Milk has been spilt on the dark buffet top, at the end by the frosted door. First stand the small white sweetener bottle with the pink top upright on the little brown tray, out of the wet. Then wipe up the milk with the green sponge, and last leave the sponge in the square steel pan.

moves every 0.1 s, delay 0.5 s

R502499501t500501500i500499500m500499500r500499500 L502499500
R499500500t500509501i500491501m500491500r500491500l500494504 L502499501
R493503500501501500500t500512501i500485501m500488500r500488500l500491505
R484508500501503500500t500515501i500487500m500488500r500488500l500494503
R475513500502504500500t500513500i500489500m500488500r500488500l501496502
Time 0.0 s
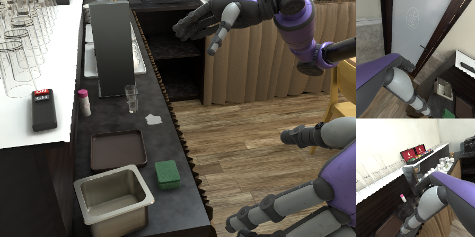C532 R516602541428556459446492584168t526482716i537682718m507683719r478684713l451681680e653649604 L540596357446563556553474581168t526518716i537318718m507317719r478316713l451319680e639577239

R466517500502505500500t500512500i500488500m500488500r500488500l501494503e471488497
R460520500503506499500t500512500i500488500m500488500r500488500
R457522500503507499500t500513500i500489500m500488500r500488500l500493503
R456522499503507500500t500511500i500488500m500488500r500488500l500492503
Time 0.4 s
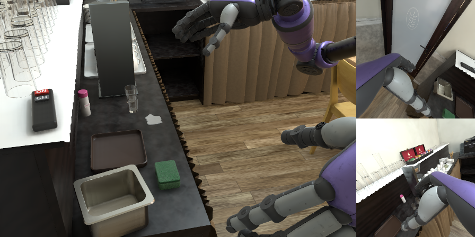C532 R514604541428557460447491584152t526493717i537669720m507673719r478673713l451674684e652648605 L540596357446563556553474581168t526518716i537318718m507317719r478316713l451319680e639577239

R457522499503507501500t500510500i500488500m500488500r500488500l500493503e461511470
R457522499502507501500t500509500i500488500m500488500r500488500l500491502e462512467
R456521499502507501500t500509500i500488500m500488500r500488500l500485501e463513464
R456522498503506501500t500509500i500488500m500488500r500488500l500486501e463513461
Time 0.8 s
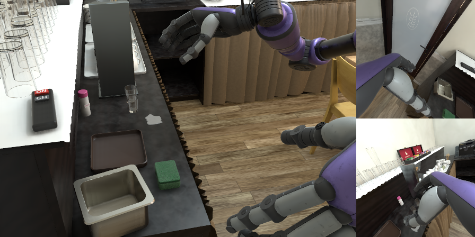C532 R497612541426560470455488588119t526510718i537653719m507657719r478657713l452667687e641643604 L540596357446563556553474581168t526518716i537318718m507317719r478316713l451319680e638577239

R456522498503506501500t500509500i500495500m500489500r500489500l500488500e464512460
R456522498503507501500t500509500i500496500m500495500r500495500l500488500e465511458
R456522498503507501500t500498500m499500500r500497500l500489500e465508456
R456522498503507501500t500507499i500493499m500497499e465505455
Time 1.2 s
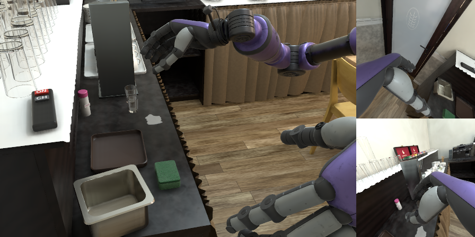C532 R476623541424563482465484592090t526523718i537637719m507640719r478641713l452654691e626645594 L540596357446563556553474581168t526518716i537318718m507317719r478316713l451319680e638577239

R456522498503507501500t500503500i500499500m500498500e466503454
R456522498503507501500t500508499i500496499m500498499e466499453
R460520498502507502500t501517497i500493499m500495499e468497454
R465517498502506502500t500499500i500502500m500500501e471495457
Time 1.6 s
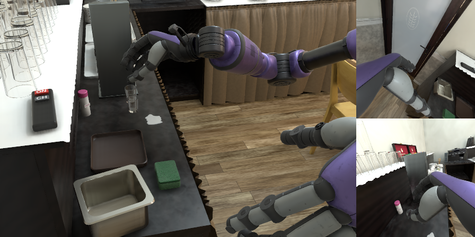C532 R455634542424565493474480594068t526534718i537628719m507629719r478629713l452635691e612649580 L540596357446563556553474581168t526518716i537318718m507317719r478316713l451319680e638577239

R475513498502504501500m500501501e476494465
R485507499502503501500t499490502i500506501
R494503499m500501500
hold
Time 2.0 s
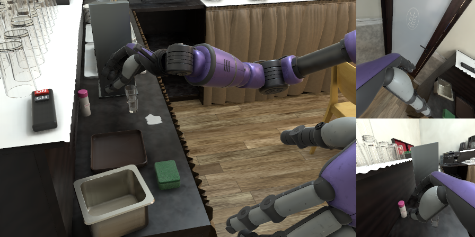C532 R435644542425566505484475596059t527540717i537623719m507627718r478628713l452631691e598649563 L540597356446563556553474581168t526518716i537318718m507317719r478316713l451319680e639577239

R501499500
hold
hold
hold
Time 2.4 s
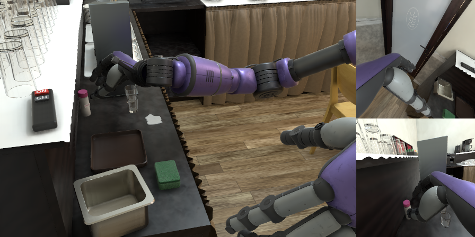C532 R424650542426566512490472596064t526537717i537627719m507627719r478628713l452631691e590647551 L540597357446563556553474581168t526518716i537318718m507317719r478316713l451319680e639577239

R502498501
R502497501
hold
hold
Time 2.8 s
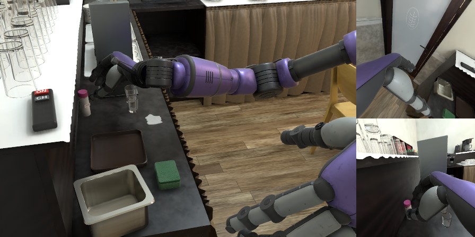C532 R424650542425566512490472596064t526536718i537627719m507627719r478628713l452631691e589647551 L540597356447563556553474581168t526518716i537318718m507317719r478316713l451319680e639577239

hold
R499501501
R496504502
R491508503
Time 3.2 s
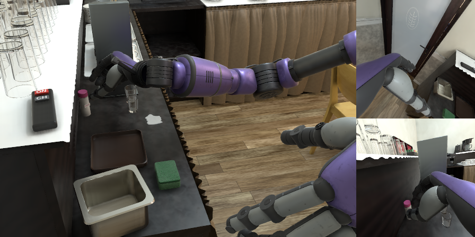C532 R424649542425565512490472596064t526536718i537627719m507627719r478628713l452631691e589647551 L540597357447563556553474580168t526518716i537318718m507317719r478316713l451319680e639577239

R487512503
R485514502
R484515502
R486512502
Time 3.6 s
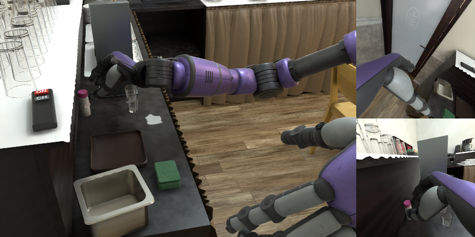C532 R423650542425566512490472596064t526536718i537627719m507627719r478628713l452631691e589647551 L540597356447563556553474581168t526518716i537318718m507317719r478316713l451319680e639577239

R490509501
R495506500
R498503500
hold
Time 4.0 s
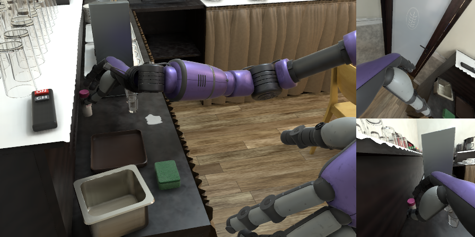C532 R416656543426566511490472596064t526536718i537627719m507627719r478628713l452631691e587646547 L540597357446563556553474581168t526518716i537318718m507317719r478316713l451319680e639577239

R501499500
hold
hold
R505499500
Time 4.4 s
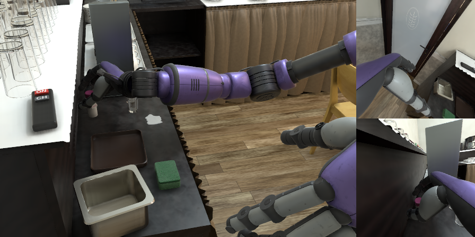C532 R411660543425566511490472596064t526536718i537627719m507627719r478628713l452631691e585645543 L540597357447563556553474581168t526518716i537318718m507317719r478316713l451319680e639577239

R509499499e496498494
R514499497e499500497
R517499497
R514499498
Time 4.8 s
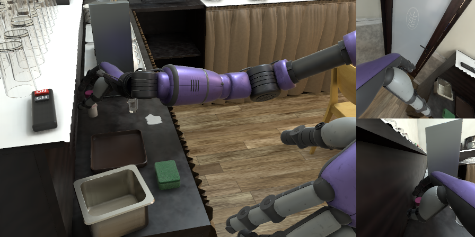C532 R411661543425565512490472596064t526536718i537627719m507627719r478628713l452631691e584645542 L540597356447563556553474580168t526518716i537318718m507317719r478316713l451319680e639577239

R510499499
R505500499
hold
hold
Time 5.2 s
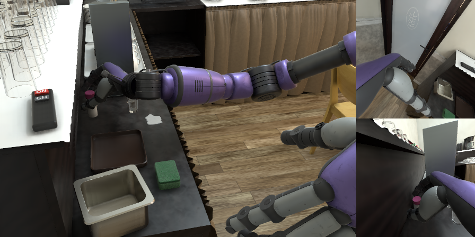C532 R415661542425565512491472596064t526536718i537627719m507627719r478628713l452631691e586646545 L540597357447563556553474580168t526518716i537318718m507317719r478316713l451319680e639577239

hold
Rt500505500i500496500m500496500r500496500l500496500
Rt500506500i500495500m500495500r500495500
Rt500505500i500495500m500495500r500495500l500495500
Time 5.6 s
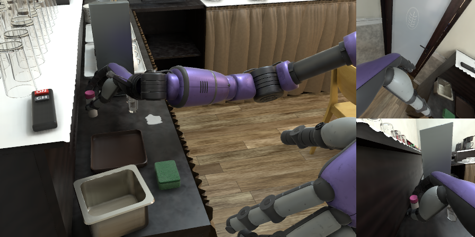C532 R418661541425565512490472596064t526536718i537627719m507627719r478628713l452631691e589649547 L540597357447563556553474580168t526518716i537318718m507317719r478316713l451319680e639577239

Rt500504500i500495500m500495500r500495500l500495500
Rt500504500i500495500m500495500r500495500l500495500
Rt500504500i500495500m500495500r500495500l500495500
Rt500504500i500495500m500495500r500495500l500495500
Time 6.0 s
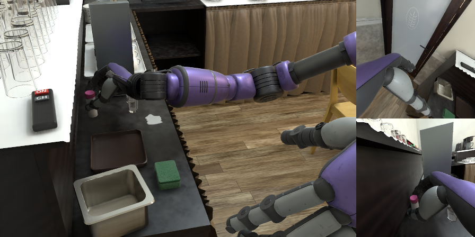C532 R418661541425565512490472596059t526539718i537625719m507625719r478626713l452629691e589648547 L540597357447563556553474580168t526518716i537318718m507317719r478316713l451319680e639577239

Rt500504500i500495500m500495500r500495500l500495500
Rt500505500i500495500m500495500r500495500l500495500
Rt500505500i500495500m500495500r500495500l500494500
Rt500505500i500495500m500495500r500495500l500494500
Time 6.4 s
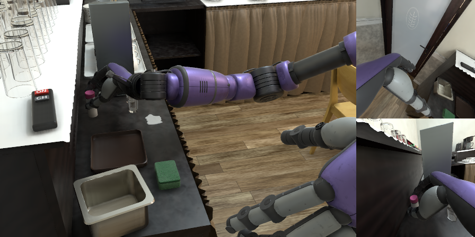C532 R418661541425565512490472596047t527545718i537618719m507618719r478619713l452623691e589648547 L540597357447563556553474580168t526518716i537318718m507317719r478316713l451319680e639577239

Rt499500500i500499500m500495500r500495500l500494500
Rm500495500r500495500l500494500
Rt500504499i500498499m500500499r500495500
Rt500509498i500495499m500500499
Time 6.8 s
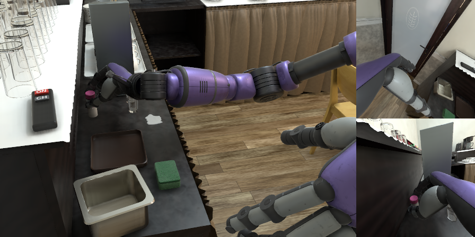C532 R418661541425565512490472596035t527550718i536612719m507612719r478612713l451616691e589648547 L540597357447563556553474580168t526518716i537318718m507317719r478316713l451319680e639577239

Rt501511498i500495499
R502498501i500495499m500498499
R504494501m500497499
R506489501
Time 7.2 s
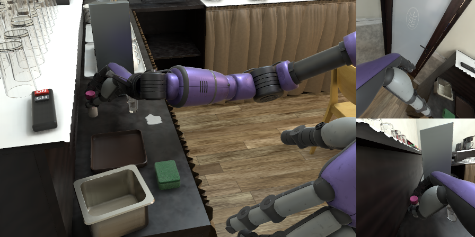C532 R418661541425565512490472596032t526550718i537610720m507606720r478606713l451608691e589648547 L540597357447563556553474580168t526518716i537318718m507317719r478316713l451319680e639577239

R510482499
R514477496500499500500t501509498i500494499
R520475489499498500500t501510497
R524478481499497500500t501511497i499493498m500496499e499500499
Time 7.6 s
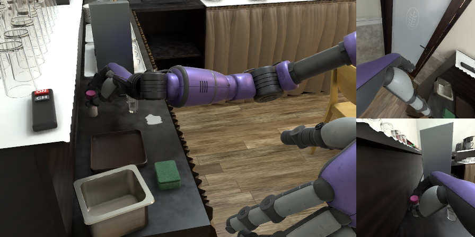C532 R419661542425565512490472596029t527554718i537609720m507608719r478603713l451607691e589648547 L540597357447563556553474580168t526518716i537318718m507317719r478316713l451319680e639577239

R526486471500496500500e500502496
R526493463500495499500e501506491
R526498459499494499500e501509487 L501499500
R526501457499494499500e501510486
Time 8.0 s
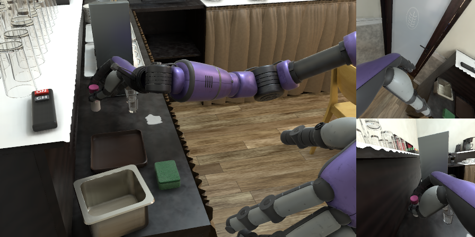C532 R424653540425565511489472595029t527554718i537609720m507608719r478603713l451607691e590649549 L540597357447563556553474580168t526518716i537318718m507317719r478316713l451319680e639577239

R526501457499494499500e500510485
R526501457499494499500e500509485
R525501456499493499500e500509484
R525501457499493499500e500509483
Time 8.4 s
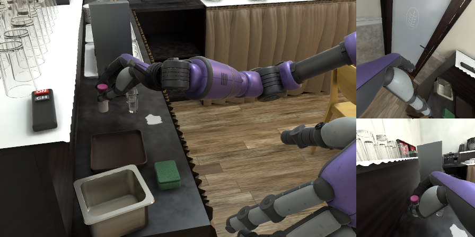C532 R435647526424565505483473595028t527554717i536608720m506608719r478603713l451607691e593651552 L540597357447563556553474580168t526518716i537318718m507317719r478316713l451319680e639577239

R525506459499494498500e501509484
R522510463499494499500e502509485
R517513471499495499500e503510487
R512516480499496499500e503509489
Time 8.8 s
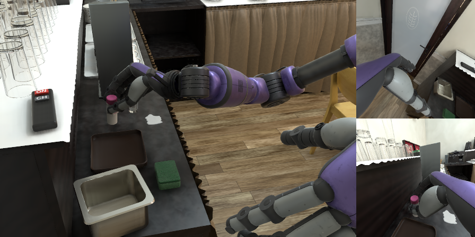C532 R446648506424565498475474593028t527554717i536608720m506608719r478603713l451607691e596656550 L540597356447563556553474580168t526518716i537318718m507317719r478316713l451319680e639577239

R507514489e502506492
R504509495e501503494
R502504499
R502501500
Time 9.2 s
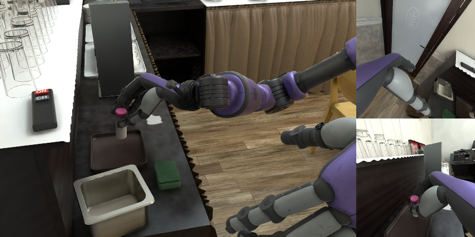C532 R456651489425566491467475591028t527554717i536608720m506608719r478603713l451607691e599661546 L540597356447563556553474580168t526518716i537318718m507317719r478316713l451319680e639577239

hold
hold
R501500500
R501501500
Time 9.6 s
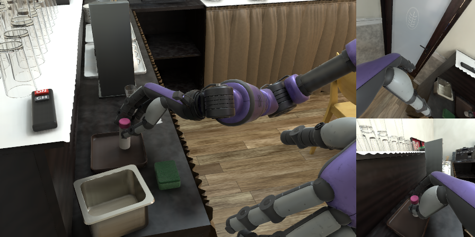C532 R459656484426566489465475590028t527554717i536608719m506608719r478603713l451607691e601664545 L540597356447563556553474580168t526518716i537318718m507317719r478316713l451319680e639577239

R501504500
R501506500
R502505500
R502502500
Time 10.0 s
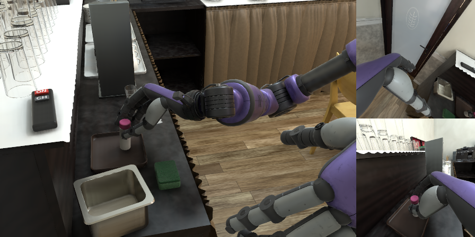C532 R459657484426567489464476590028t527554717i536608719m506608719r478603713l451607691e602664545 L540597356447563556553474580168t526518716i537318718m507317719r478316713l451319680e639577239

hold
Rt500508498i500495498m501497499
Rt500503500i500498500m500499500
Rt500499500i500501500m500501500r500501500l500501500
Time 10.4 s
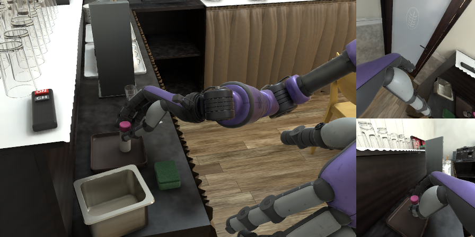C532 R459659484426567489464476590028t527554717i536608719m506608719r478603713l451607691e602665545 L540597356447563556553474580168t526518716i537318718m507317719r478316713l451319680e639577239

Rt500498500i500502500m500502500r500503500l500503500
Rt500497500i500503500m500503500r500504500l500504500
Rt500496500i500504500m500504500r500505500l500505500
Rt500489500i500512500m500512500r500514500l501515500
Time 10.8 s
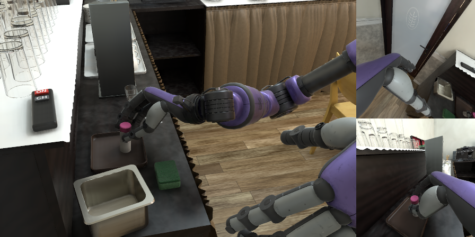C532 R459660484426567489464476590028t527553718i537608719m507608719r478603713l451607691e603665545 L540597356447563556553474580168t526518716i537318718m507317719r478316713l451319680e639577239

Rt500489500i500513500m500514500r500519500l501516500
Rr500514500l500514500
hold
hold
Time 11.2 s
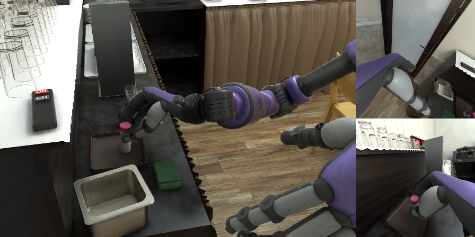C532 R459660484426567489464476590034t526550718i537611720m507611719r478607713l451610691e603665545 L540597356447563556553474580168t526518716i537318718m507317719r478316713l451319680e639577239

hold
hold
hold
R504496502t500493500i500507500m500507500r500508500l500507500
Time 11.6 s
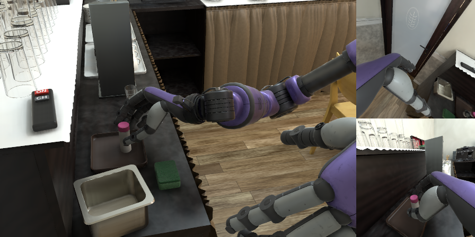C532 R459660484426567489464476590059t526539718i537625720m507625719r478625713l452628691e603665545 L540597356447563556553474580168t526518716i537318718m507317719r478316713l451319680e639577239

R507493503t500490500i500510500m500510500r500510500l500510500
R512487504500499500500r500508500
R517482505500498499500t500499500i500501500m500501500r500501500l500500499e498495506
R520478506501496498500t500494500i500506500m500506500r500506500l500506500e498492512
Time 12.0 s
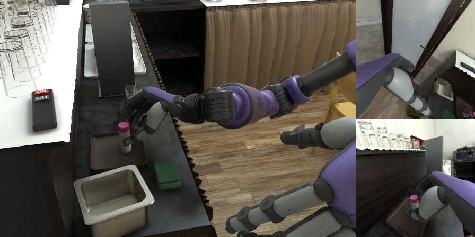C532 R459660484426567489464476590060t526539718i537625720m507625719r478626713l452630691e603665545 L540597356447563556553474580168t526518716i537318718m507317719r478316713l451319680e639577239

R520475504502493497500l500506500e498490515
R518476501503489496500e497488517
R514478498503487495500e496486518
R511482495504486495500e495485517
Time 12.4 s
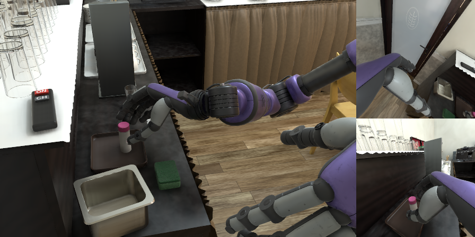C532 R463656485426567488463476590079t526530718i537635720m507635719r478635713l452639691e604665547 L540597356447563556553474580168t526518716i537318718m507317719r478316713l451319680e639577239

R508483494504485495500
R507485494503487496500
R506487495502490497500
R504492497501493498500
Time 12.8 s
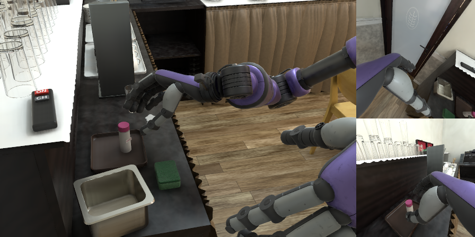C532 R471646485431570481451475584089t526524718i537640720m506640720r478641713l451644691e605661556 L540597356447563556553474580168t526518716i537318718m507317719r478316713l451319680e639577239

R502495498501495499500
hold
hold
R502498501
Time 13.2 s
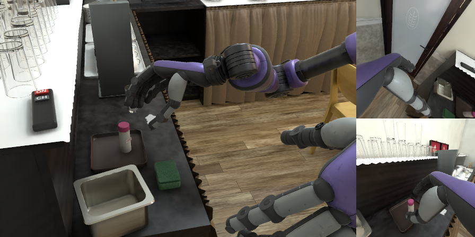C532 R475640482441576472434475570090t526524718i537640720m507640720r478641713l452644691e604655565 L540597356447563556553474580168t526518716i537318718m507317719r478316713l451319680e639577239

hold
hold
Rt500495501i499506501m501492497r500498499
Rt500482502i496519502m501468480r500473490l502488500
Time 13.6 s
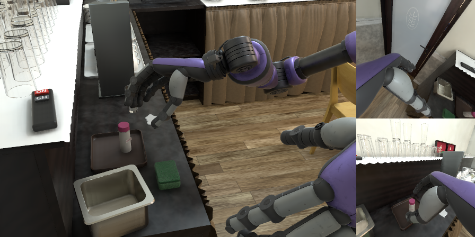C532 R476639481445578470429475566090t526524718i537640720m507640720r478641713l452644691e604652567 L540597356447563556553474580168t526518716i537318718m507317719r478316713l451319680e639577239

Rt501474502i492533500m502446449r502441461l507453487
Rt501473499i492530497m503450428r504440428l512427451
R501499500t500476496i494519496m502477442r503467425l508444423
Rm502493469r502490456l504479439
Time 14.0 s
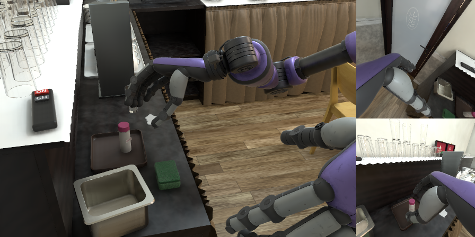C532 R476639481444577470429475566090t526524718i537640720m507640719r478641713l452644691e604652568 L540597356447563556553474580168t526518716i537318718m507317719r478316713l451319680e639577239

Rm501499488r501498486l500501468
Rr501500496l500503491
Rt500503501i500496501r500501493l500501495
R502500499500498499500t500511501i500489502
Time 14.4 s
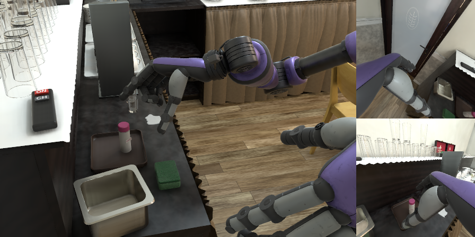C532 R476639481444577470429475566109t527493719i528677719m510578651r482573650l462575655e604652567 L540597356447563556553474580168t526518716i537318718m507317719r478316713l451319680e639577239

R504501497501496499500t500511501i500489501
R505503495502493498500t500512500i500486500l501500499
R507505492503489497500t500511500i500488500
R508506489503486496500t500512500i500487500e499489510
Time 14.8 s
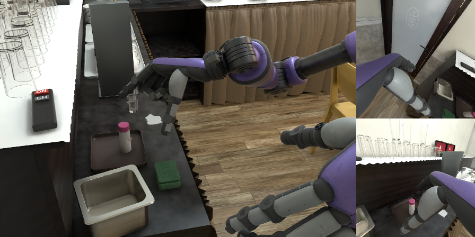C532 R476639481444577470429475566121t526482716i526682718m511576631r483570621l462568607e604652567 L540597356447563556553474580168t526518716i537318718m507317719r478316713l451319680e639577239

R510507487503484495500t500512500i500487500
R510506487503483495500t500512500i500487500
R510506486503483495500t500511500i500487500
R510507486503483495500t500510500i500488500
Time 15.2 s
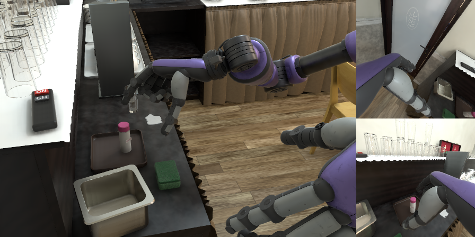C532 R477641479449580468423475559097t526497718i526664719m511576630r483571616l463568604e605651569 L540597356447563556553474580168t526518716i537318718m507317719r478316713l451319680e639577239

R510508486503484495500t500510500i500495500
R510507486503484495500t500499500
R510507485503483495500t500502500i500495500m500500498r500500498l500500499
R510507485503483495500t500502500i500498500m500500499r500500499l501500500
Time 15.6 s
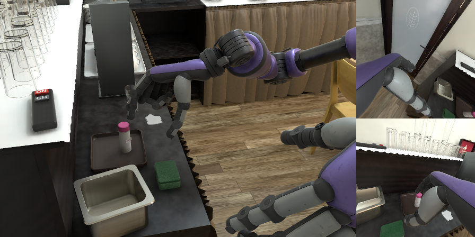C532 R482645472464586462410479537073t526513718i526647719m511576630r483571616l463568604e606646576 L540597356447563556553474580168t526518716i537318718m507317719r478316713l451319680e639577239

R509507486503484495500t500505500r500500501l500500501
R508506487502486496500t500505500m500500501r500500501l500500501
R508505488501489497500t500503500i500496500m500500499r500500499l500500499
R507503492501492498500t500502500i500500501m500500501r500500499l501500500
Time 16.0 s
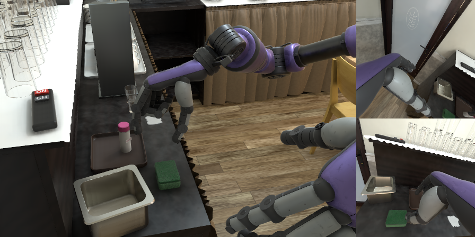C532 R487649466482591462402485511062t526520718i526639719m511576630r483571616l463568604e604641579 L540597356446563556553474581168t526518716i537318718m507317719r478316713l451319680e639577239

R504501495501495499500i500501500
Rm500500501r500500501
hold
R502499500
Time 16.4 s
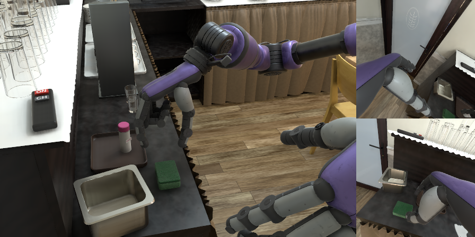C532 R491653460499594465401494487055t526525718i526637719m511576630r483570616l462568605e600637578 L540597356446563556553474581168t526518716i537318718m507317719r478316713l451319680e639577239

hold
hold
hold
R501503500
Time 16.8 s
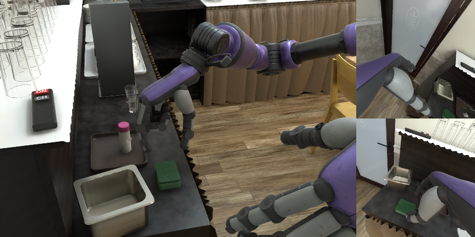C532 R492654458503594466402496480054t526526718i526637719m511576630r483570616l463568604e598636576 L540597356447563556553474581168t526518716i537318718m507317719r478316713l451319680e639577239

R501508499
R502516497
R501522495e500510492
R501526494
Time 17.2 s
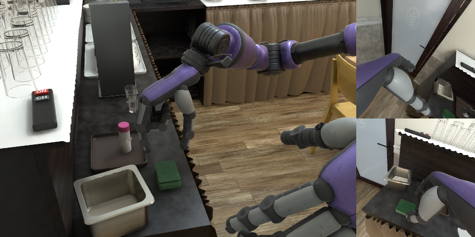C532 R493654458502594466402495481054t526526718i526637719m511576630r483570616l463568604e598636577 L540597356447563556553474580168t526518716i537318718m507317719r478316713l451319680e639577239

R501526494
R502523494
R502517495
R502510496
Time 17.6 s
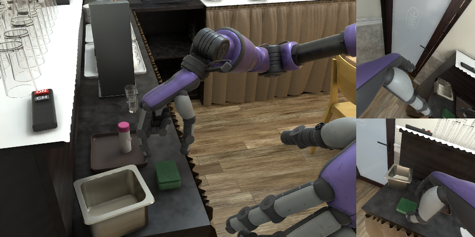C532 R493660457503594466402496480054t526526718i526637719m511576630r483570616l463568604e599638576 L540597356447563556553474580168t526518716i537318718m507317719r478316713l451319680e639577239

R502505497
R501501499
hold
hold
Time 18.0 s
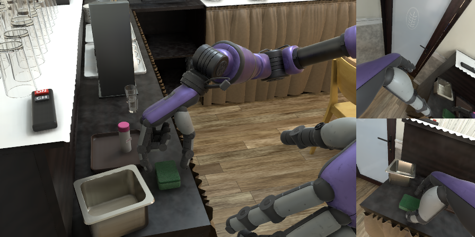C532 R493671454503594466402496480054t526526718i526637719m511576630r483570616l463568604e601642575 L540597356447563556553474581168t526518716i537318718m507317719r478316713l451319680e639577239

Rt500504500i500496500
Rt500512500i500488500
Rt500512500i500488500
Rt500511500i500488500
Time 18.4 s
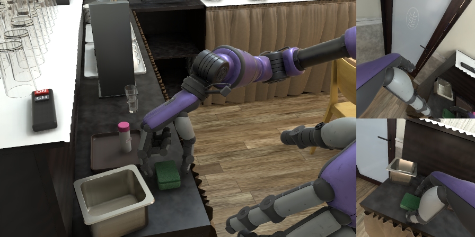C532 R493673453502594466402495481054t526526718i526637719m511576630r483570616l463568604e602644574 L540597356447563556553474580168t526518716i537318718m507317719r478316713l451319680e639577239

Rt500503500i500495500
Rt500504500i500495500
Rt500504499i500495499r500500499
Rt501514497i501486497m500500496r500501496l500501496
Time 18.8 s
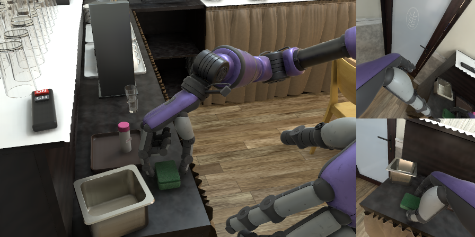C532 R493673453502594466402495481042t526534718i526629719m511576630r483570616l463568604e602644574 L540597356447563556553474580168t526518716i537318718m507317719r478316713l451319680e639577239

Rt501521496i502479496m500499494r500500495l501500495
R501494501i502482496m500499494r500500495l501501496
R501489502500501500500t501512497i501488497m500500494r500500495l501501496
R501482506500505500500t500506499i500494499m500500494r500501495l501501496
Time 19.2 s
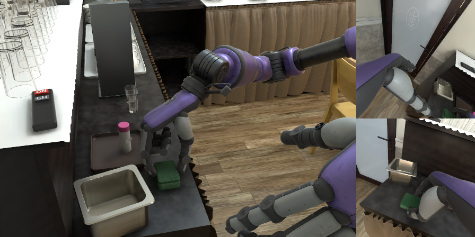C532 R493673453502594466402495481033t526540718i527623720m511576630r483570616l463568604e602644574 L540597356447563556553474580168t526518716i537318718m507317719r478316713l451319680e639577239

R501479509500508500500t500502500i500498500m500500495r500501495l501501496
R501480515500511500500t500500501i500499501m500500495r499501495l500501496
R500484519500514500500t500501500i500499500m500500495r499501495l500501496
R500490521501517500500t500502500m500502497r499502497l500501497
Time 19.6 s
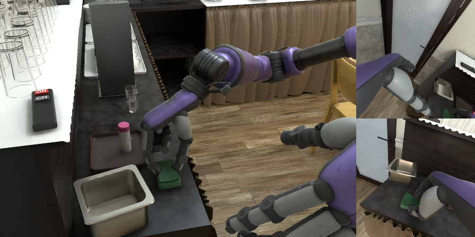C532 R493672453502594466402495481014t527552716i528610718m511575623r483570610l463569599e602644575 L540597356447563556553474580168t526518716i537318718m507317719r478316713l451319680e639577239

R500496521501517499500t500502500m500502501r499502500l501500500
R500500521501517499500i499497500m500501504r500501503l501499503
R499501522502517499500t500503500i499498500m500500506r500500505l501498505
R500501522502518499500t500503500m499499506r500499505l501498505e491502487
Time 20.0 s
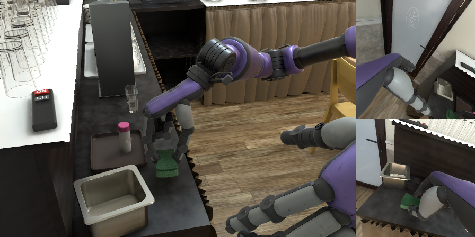C532 R492664458496594465400495496020t526549717i527614719m511576616r483571604l463571594e602642576 L540597356447563556553474580168t526518716i537318718m507317719r478316713l451319680e639577239

R500500522502518498500m499500506r500499504l501499504e490503485
R500500521502517498500m500500505r500499503l501499503e489504482
R499501521502517498500m500500504r500499503e488504481
R499500521502518499500m500500503l500500502e487504480
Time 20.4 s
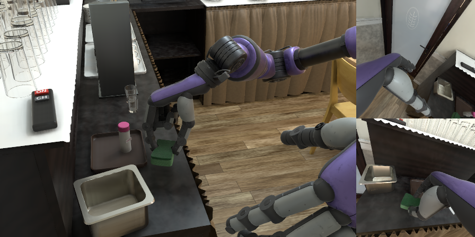C532 R491662467486593466403494523024t526546718i526616720m512577616r483572604l462571594e604644576 L540597356447563556553474580168t526518716i537318718m507317719r478316713l451319680e639577239

R499500521502518499500r500500502
R499500520502518499500m500501502
R499501520502518499500l501500501
R499501521502518498500r500500501
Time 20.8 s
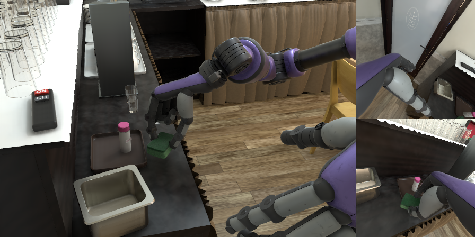C532 R490662477478593471413495549024t526546718i526617720m511576623r483571610l463569599e603645574 L540597356447563556553474580168t526518716i537318718m507317719r478316713l451319680e639577239

R499500520501517498500m499500501
R500500516502514499500
R500500512502511499500e486492489
R499500509502509499500m500500501e483478500
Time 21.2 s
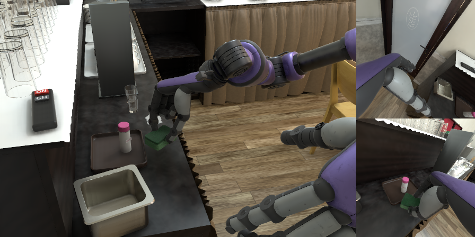C532 R489662487471593478430495571025t526546718i526617720m512576626r483571612l462569601e601647569 L540597356447563556553474581168t526518716i537318718m507317719r478316713l451319680e639577239

R499500510501509500500e479458514
R499503517500511499500l500500501e478445521
R498505526500513498500e480444519
R497507529499512498500e486457512
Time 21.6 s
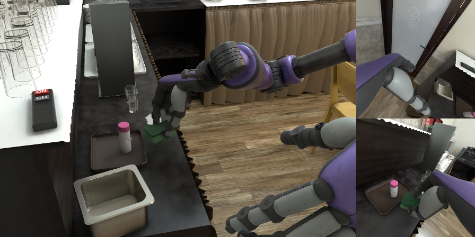C532 R488663495468594485449496586024t526546718i526617720m511576626r483571613l463569602e598649563 L540597356447563556553474581168t526518716i537318718m507317719r478316713l451319680e639577239

R497510528499509497500e494480505
R498509522499505497500e498496499
R499507514499502498500
R501504506500501499500
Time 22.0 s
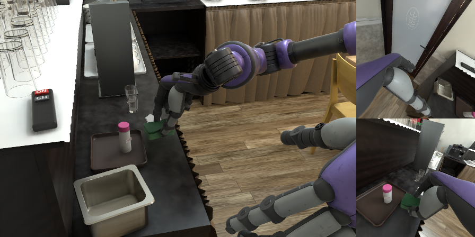C532 R487664502464593493465493593024t526546718i526617720m511576627r483571613l463569602e592633570 L540597356446563556553474581168t526518716i537318718m507317719r478316713l451319680e639577239

R501501502
hold
hold
R502502500
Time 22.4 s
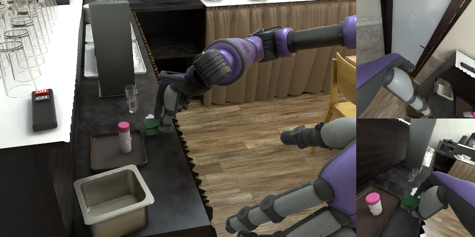C532 R485669512465594496477495597024t526546718i526617720m511576627r483571613l462569603e590621577 L540597357447563556553474580168t526518716i537318718m507317719r478316713l451319680e639577239

R502506500
R501509502
R499510506
R498507514
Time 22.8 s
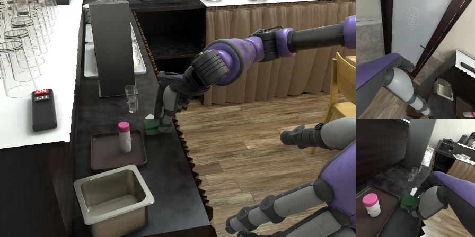C532 R485670513466594497477495597024t526546718i526617720m511576627r483571613l462569603e591622577 L540597356447563556553474580168t526518716i537318718m507317719r478316713l451319680e639577239

R497503521
R496501526t500504499e504496508
R496501528e504494509
R496500529
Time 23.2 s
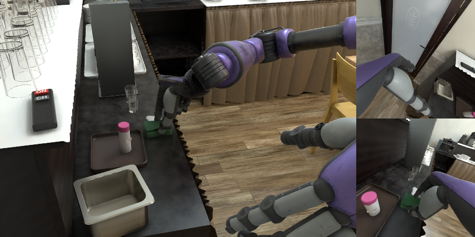C532 R485673514466594497477495597024t526546718i526617720m511576627r483571613l462569603e592623577 L540597356447563556553474580168t526518716i537318718m507317719r478316713l451319680e639577239

R495500529
R495500528
R496500528
R497500527
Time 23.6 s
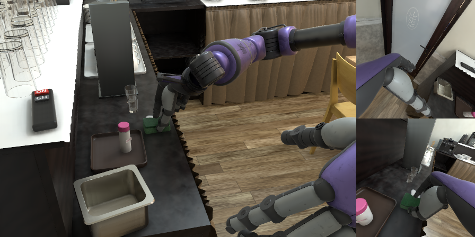C532 R483674523466594497477495597025t526545718i526616720m511576627r483571613l462569603e595621582 L540597356447563556553474580168t526518716i537318718m507317719r478316713l451319680e639577239

R498500528e503497504
R499500528e503496504
R499500527e503497504
R498500521
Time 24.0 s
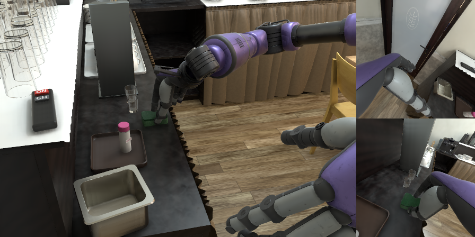C532 R480674535466594496477496597025t526545718i526616720m511576627r483571613l462569603e600618589 L540597356447563556553474580168t526518716i537318718m507317719r478316713l451319680e639577239

R499500515
R501500503
R504500492
R506500482
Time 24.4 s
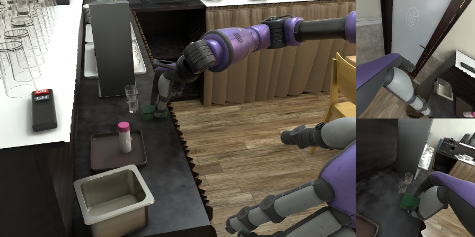C532 R479674546466594496477496597025t526545718i526616720m511576627r483571613l462569603e605615595 L540597356447563556553474580168t526518716i537318718m507317719r478316713l451319680e639577239

R506500475
R506500473
R506501472
R507501472e481510477
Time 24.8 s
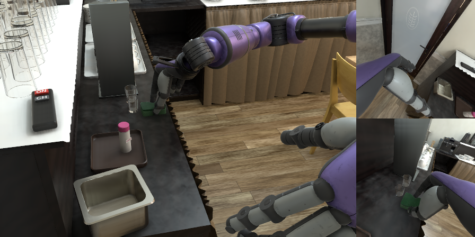C532 R479674551466594496477496597025t526545718i526617720m511576627r483571613l462569603e607613598 L540597356447563556553474580168t526518716i537318718m507317719r478316713l451319680e639577239

R507500472e481509477
R506500472e481510476
R507501472e482511475
R507500472e483511475
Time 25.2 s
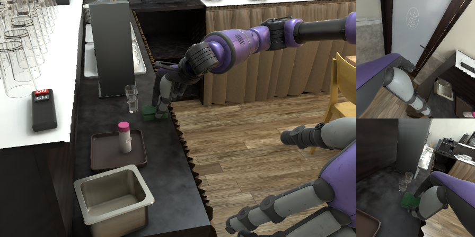C532 R481674541465594497478495597024t526546718i526617720m511576627r483571613l462569603e604616594 L540597356447563556553474581168t526518716i537318718m507317719r478316713l451319680e639577239

R507499472e483510475
R507496472e482509475
R506491473e482506475
R505485477e482501477
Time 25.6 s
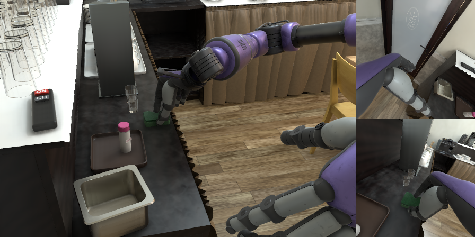C532 R483674530465594497478494597024t526546718i526617720m511576627r483571613l462569603e599619589 L540597356447563556553474581168t526518716i537318718m507317719r478316713l451319680e639577239

R504479482e481487483
R505478483e480474488
R504479486e482469492
R503483490e484473491
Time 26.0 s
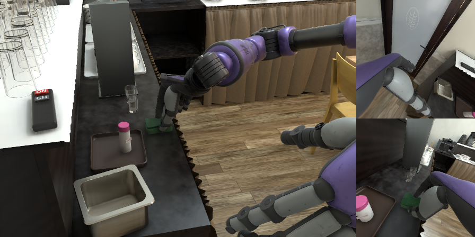C532 R486673518465594497477495597024t526546718i526617720m511576627r483571613l462569603e595622582 L540597356447563556553474581168t526518716i537318718m507317719r478316713l451319680e639577239

R502490495
hold
hold
R501498500
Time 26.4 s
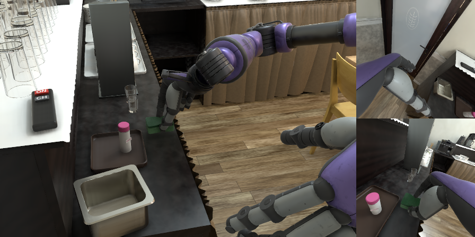C532 R487665510465594498478494597024t526546718i526617720m511576627r483571613l462569603e589616578 L540596356447563556553474581168t526518716i537318718m507317719r478316713l451319680e639577239

hold
hold
hold
hold
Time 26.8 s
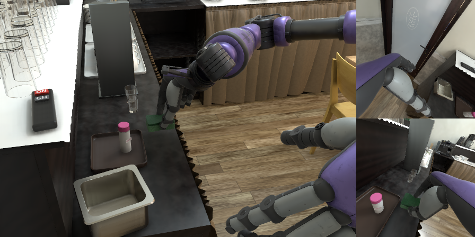C532 R488662508466594497478495597024t526546718i526617720m511576627r483571613l462569603e586608577 L540597356447563556553474580168t526518716i537318718m507317719r478316713l451319680e639577239

R502496494500498500500
R502493488501496500500e490497487
R502490479502494499500e485493481
R503487469503491498500e482492477
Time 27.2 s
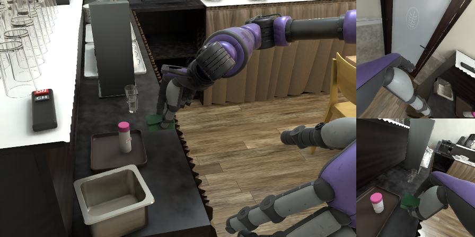C532 R488662508466594497477495597024t526546718i526617720m511576627r483571613l462569603e586608578 L540597356447563556553474580168t526518716i537318718m507317719r478316713l451319680e639577239

R503484460504488497500e480493472
R504481455504486497500e479492469
R504479453503486498500e480490469
R504481453503485498500e481491468
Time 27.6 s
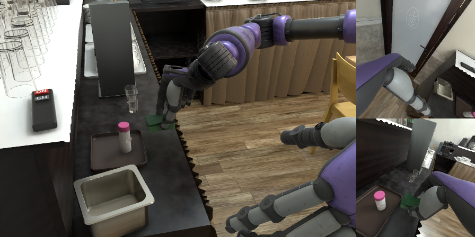C532 R488660504466594496473494596024t526546718i526617720m511576627r483571613l462569603e585607577 L540597357447563556553474581168t526518716i537318718m507317719r478316713l451319680e639577239

R503480453503485497500e482491468
R503481453503485497500e483491467
R502481452503485498500e485491469
R502482452502485498500e485481469
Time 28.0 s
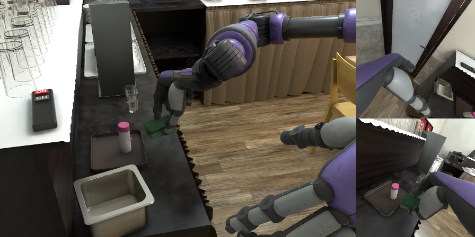C532 R489653486471596496455490589024t526546718i526617720m511576627r483571613l462569603e578602568 L540597356447563556553474581168t526518716i537318718m507317719r478316713l451319680e639577239

R498483452502485498500e486465472
R492484453502485498500e487463469
R486486454502485498500e489476468
R481491456502485498500e491490468
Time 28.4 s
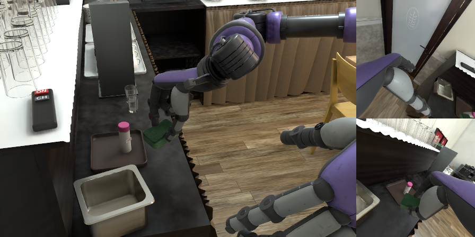C532 R490645465477597497436487575024t526546718i526617720m511576627r483571613l462569603e571597556 L540597356446563556553474581168t526518716i537318718m507317719r478316713l451319680e639577239

R475495459501486499500e492497467
R470497461500487500500e493500466
R466500464500487500500e494503466
R464501467500488501500e495507466
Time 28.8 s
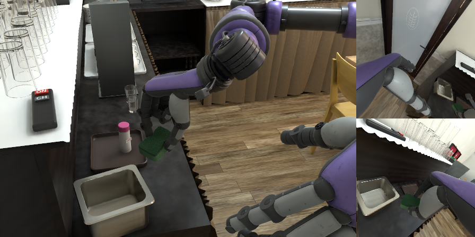C532 R488639443482598500420486558024t526546718i526617720m511576627r483571613l462569603e564582543 L540597356446563556553474581168t526518716i537318718m507317719r478316713l451319680e639577239

R468503472499490503500e496515469
R473503478499492504500
R481501485498495505500
R489500492497497505500
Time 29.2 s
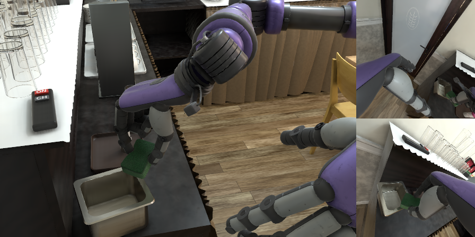C532 R476637425489599503409489539024t526546718i526617720m511576627r483571613l462569603e561576527 L540596356446563556553474581168t526518716i537318718m507317719r478316713l451319680e639577239

R496501497
R499501502498500503500
hold
hold
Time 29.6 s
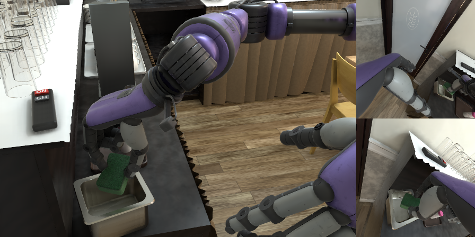C532 R462639413492600505404491525024t526546718i526617720m511576627r483571613l462569603e559577513 L539597356446563556553474581168t526518716i537318718m507317719r478316713l451319680e639577239

hold
hold
hold
R501500500
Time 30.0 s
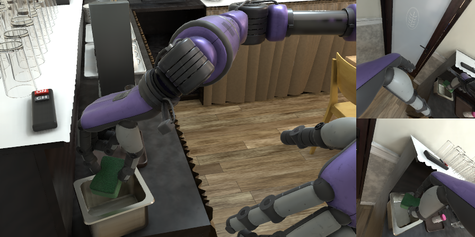C532 R460639411489599503404489524024t526546718i526617720m511576627r483571613l462569603e559578512 L540597356447563556553474581168t526518716i537318718m507317719r478316713l451319680e639577239

hold
hold
hold
R502501500
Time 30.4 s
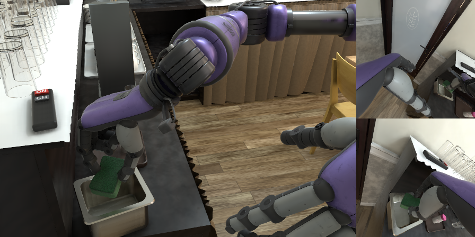C532 R460639411488599503404488524024t526546718i526617720m511576627r483571613l462569603e559578513 L540597356447563556553474580168t526518716i537318718m507317719r478316713l451319680e639577239

R502505500
R502512500
R501517500500500499500
R501523501
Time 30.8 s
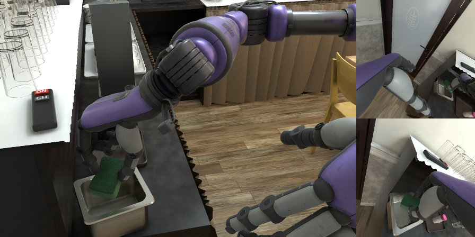C532 R460639411489599503404488524024t526546718i526617720m511576627r483571613l462569603e559578513 L540597356447563556553474580168t526518716i537318718m507317719r478316713l451319680e639577239

R501527501500500498500e500515487
R501529500
R500527500500499499500
R501526500500499499500
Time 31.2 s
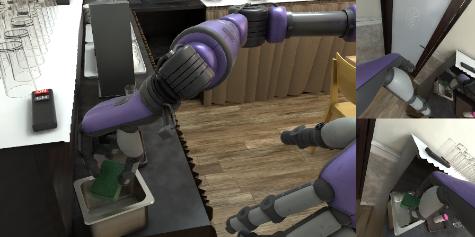C532 R460643411489599503404489524024t526546718i526617720m511576627r483571613l462569603e559580512 L540597356447563556553474581168t526518716i537318718m507317719r478316713l451319680e639577239

R501521501500500499500
R501515501
R502510500500500500500
R502505500
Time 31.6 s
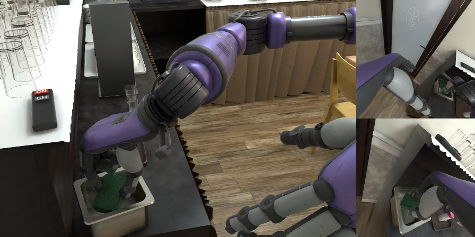C532 R460656411492600503403491524024t526546718i526617720m511576627r483571613l462569603e559585511 L540597356447563556553474581168t526518716i537318718m507317719r478316713l451319680e639577239

R501502500e500503488
hold
hold
hold
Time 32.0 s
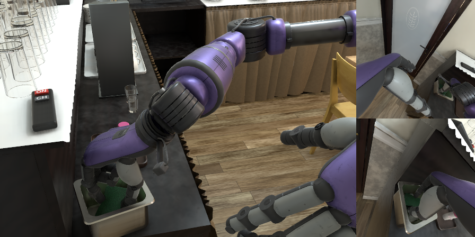C532 R460665411494600504403493523024t526546718i526617720m511576627r483571613l462569603e559590510 L540597356447563556553474581168t526518716i537318718m507317719r478316713l451319680e639577239

hold
hold
Rt500499500i500500499m500501501r500500501
Rt500493500i500507500m500501502r500500502l501500501
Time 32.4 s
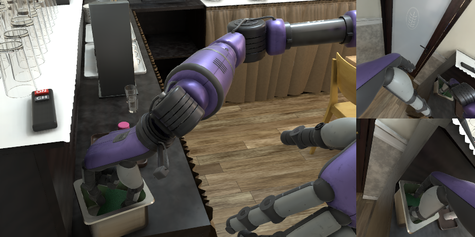C532 R460667411494600504403493523024t526546718i526617720m511576627r483571613l462569603e559591510 L540597356447563556553474581168t526518716i537318718m507317719r478316713l451319680e639577239

Rt500489500i500512500m500500503l501500502
Rt500491499i500510499r500500502
Ri500506499
Ri500502500
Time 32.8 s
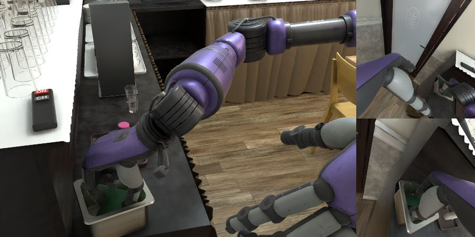C532 R460666411494600504403493523024t526546718i526617720m511576627r483571613l462569603e559591510 L540597356447563556553474580168t526518716i537318718m507317719r478316713l451319680e639577239

hold
hold
R502495500i500499500
R502489500
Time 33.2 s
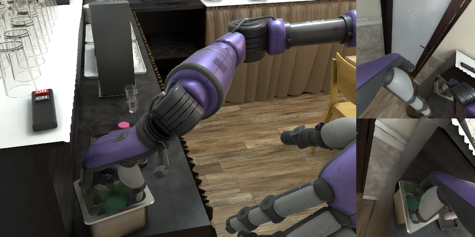C532 R460666411494600504403493523042t526534718i526629719m511576630r483571616l463569604e559591510 L540597356447563556553474580168t526518716i537318718m507317719r478316713l451319680e639577239

R502481501500500501500
R503473501500500502500
R504466501499500502500
R505462502499499502500t500501500e499486497
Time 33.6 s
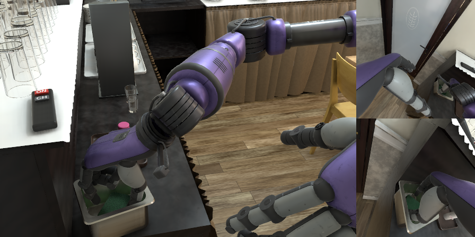C532 R460666411494600504403493523044t526533717i526631720m511576630r483571616l463569605e559591510 L540597356447563556553474580168t526518716i537318718m507317719r478316713l451319680e639577239

R510462504500497502500e500485504
R518464506500495502500e501489512
R527469511500492503500e502493523
R534474514500489503500e504497531
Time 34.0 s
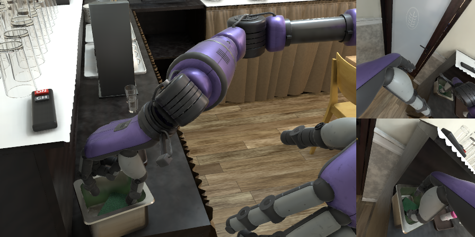C532 R460657411491600503403491523044t526533717i526630719m511576630r483571616l463569605e559588512 L540597356447563556553474580168t526518716i537318718m507317719r478316713l451319680e639577239

R539478516500487502500e507497538
R541479517500486501500
R543480518501486501500
R542482517501486500500
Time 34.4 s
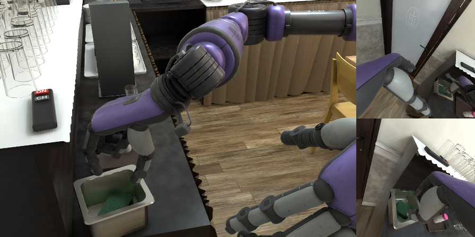C532 R465641413485599501403485518043t526534717i526630719m511576630r483571616l463569605e560581519 L540597356447563556553474580168t526518716i537318718m507317719r478316713l451319680e639577239

R537485516501488499500e512497532
R530487513500490499500
R521490509500493499500
R514496505501496498500
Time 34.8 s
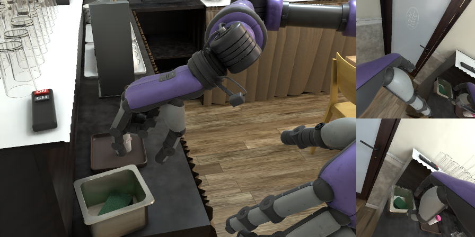C532 R482630420477597497403477498043t526534717i526630719m511576630r483571616l463569605e564578540 L540597356447563556554473580168t526518716i537318718m507317719r478316713l451319680e639577239

R506499502501498497500
hold
hold
hold
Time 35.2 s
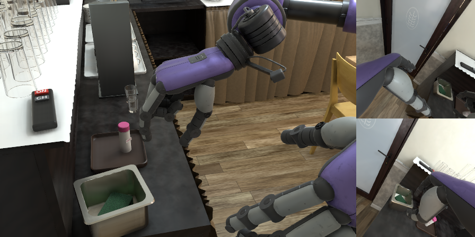C532 R496623426473596493406472481043t526534717i526630719m511576630r483571616l463569605e570576558 L540596356447563556553474580168t526518716i537318718m507317719r478316713l451319680e639577239

hold
hold
hold
hold
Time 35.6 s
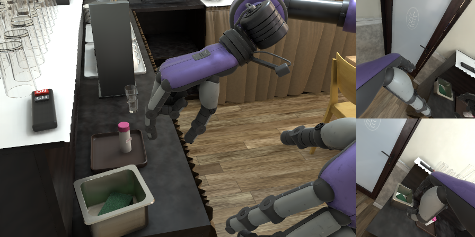C532 R498623427475596493406474478043t526534717i526630719m511576630r483571616l463569605e572576561 L540597356447563556553474580168t526518716i537318718m507317719r478316713l451319680e639577239

hold
hold
hold
hold
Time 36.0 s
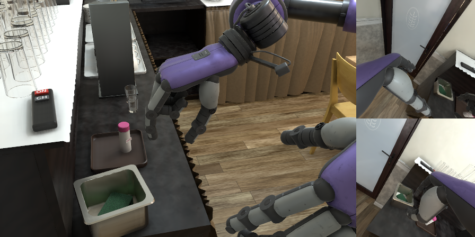C532 R499623427475597493406474478043t526534717i526630719m511576630r483571616l463569605e572576561 L540597356447563556553474580168t526518716i537318718m507317719r478316713l451319680e639577239

hold
hold
hold
hold
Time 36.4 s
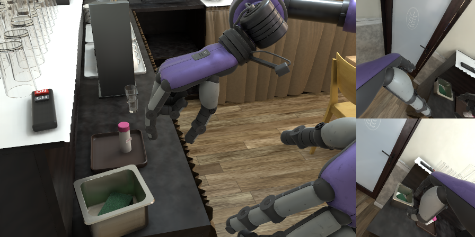C532 R499623427475597493406474478043t526534717i526630719m511576630r483571616l463569605e572576561 L540597356447563556553474580168t526518716i537318718m507317719r478316713l451319680e639577239

hold
hold
hold
hold
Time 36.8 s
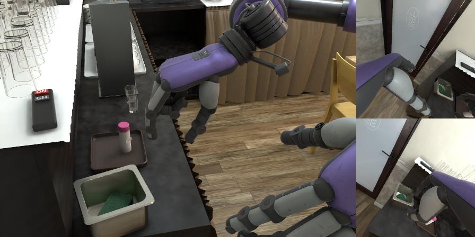C532 R499623427475597493406474478043t526534717i526630719m511576630r483571616l463569605e572576561 L540597356447563556553474580168t526518716i537318718m507317719r478316713l451319680e639577239

done
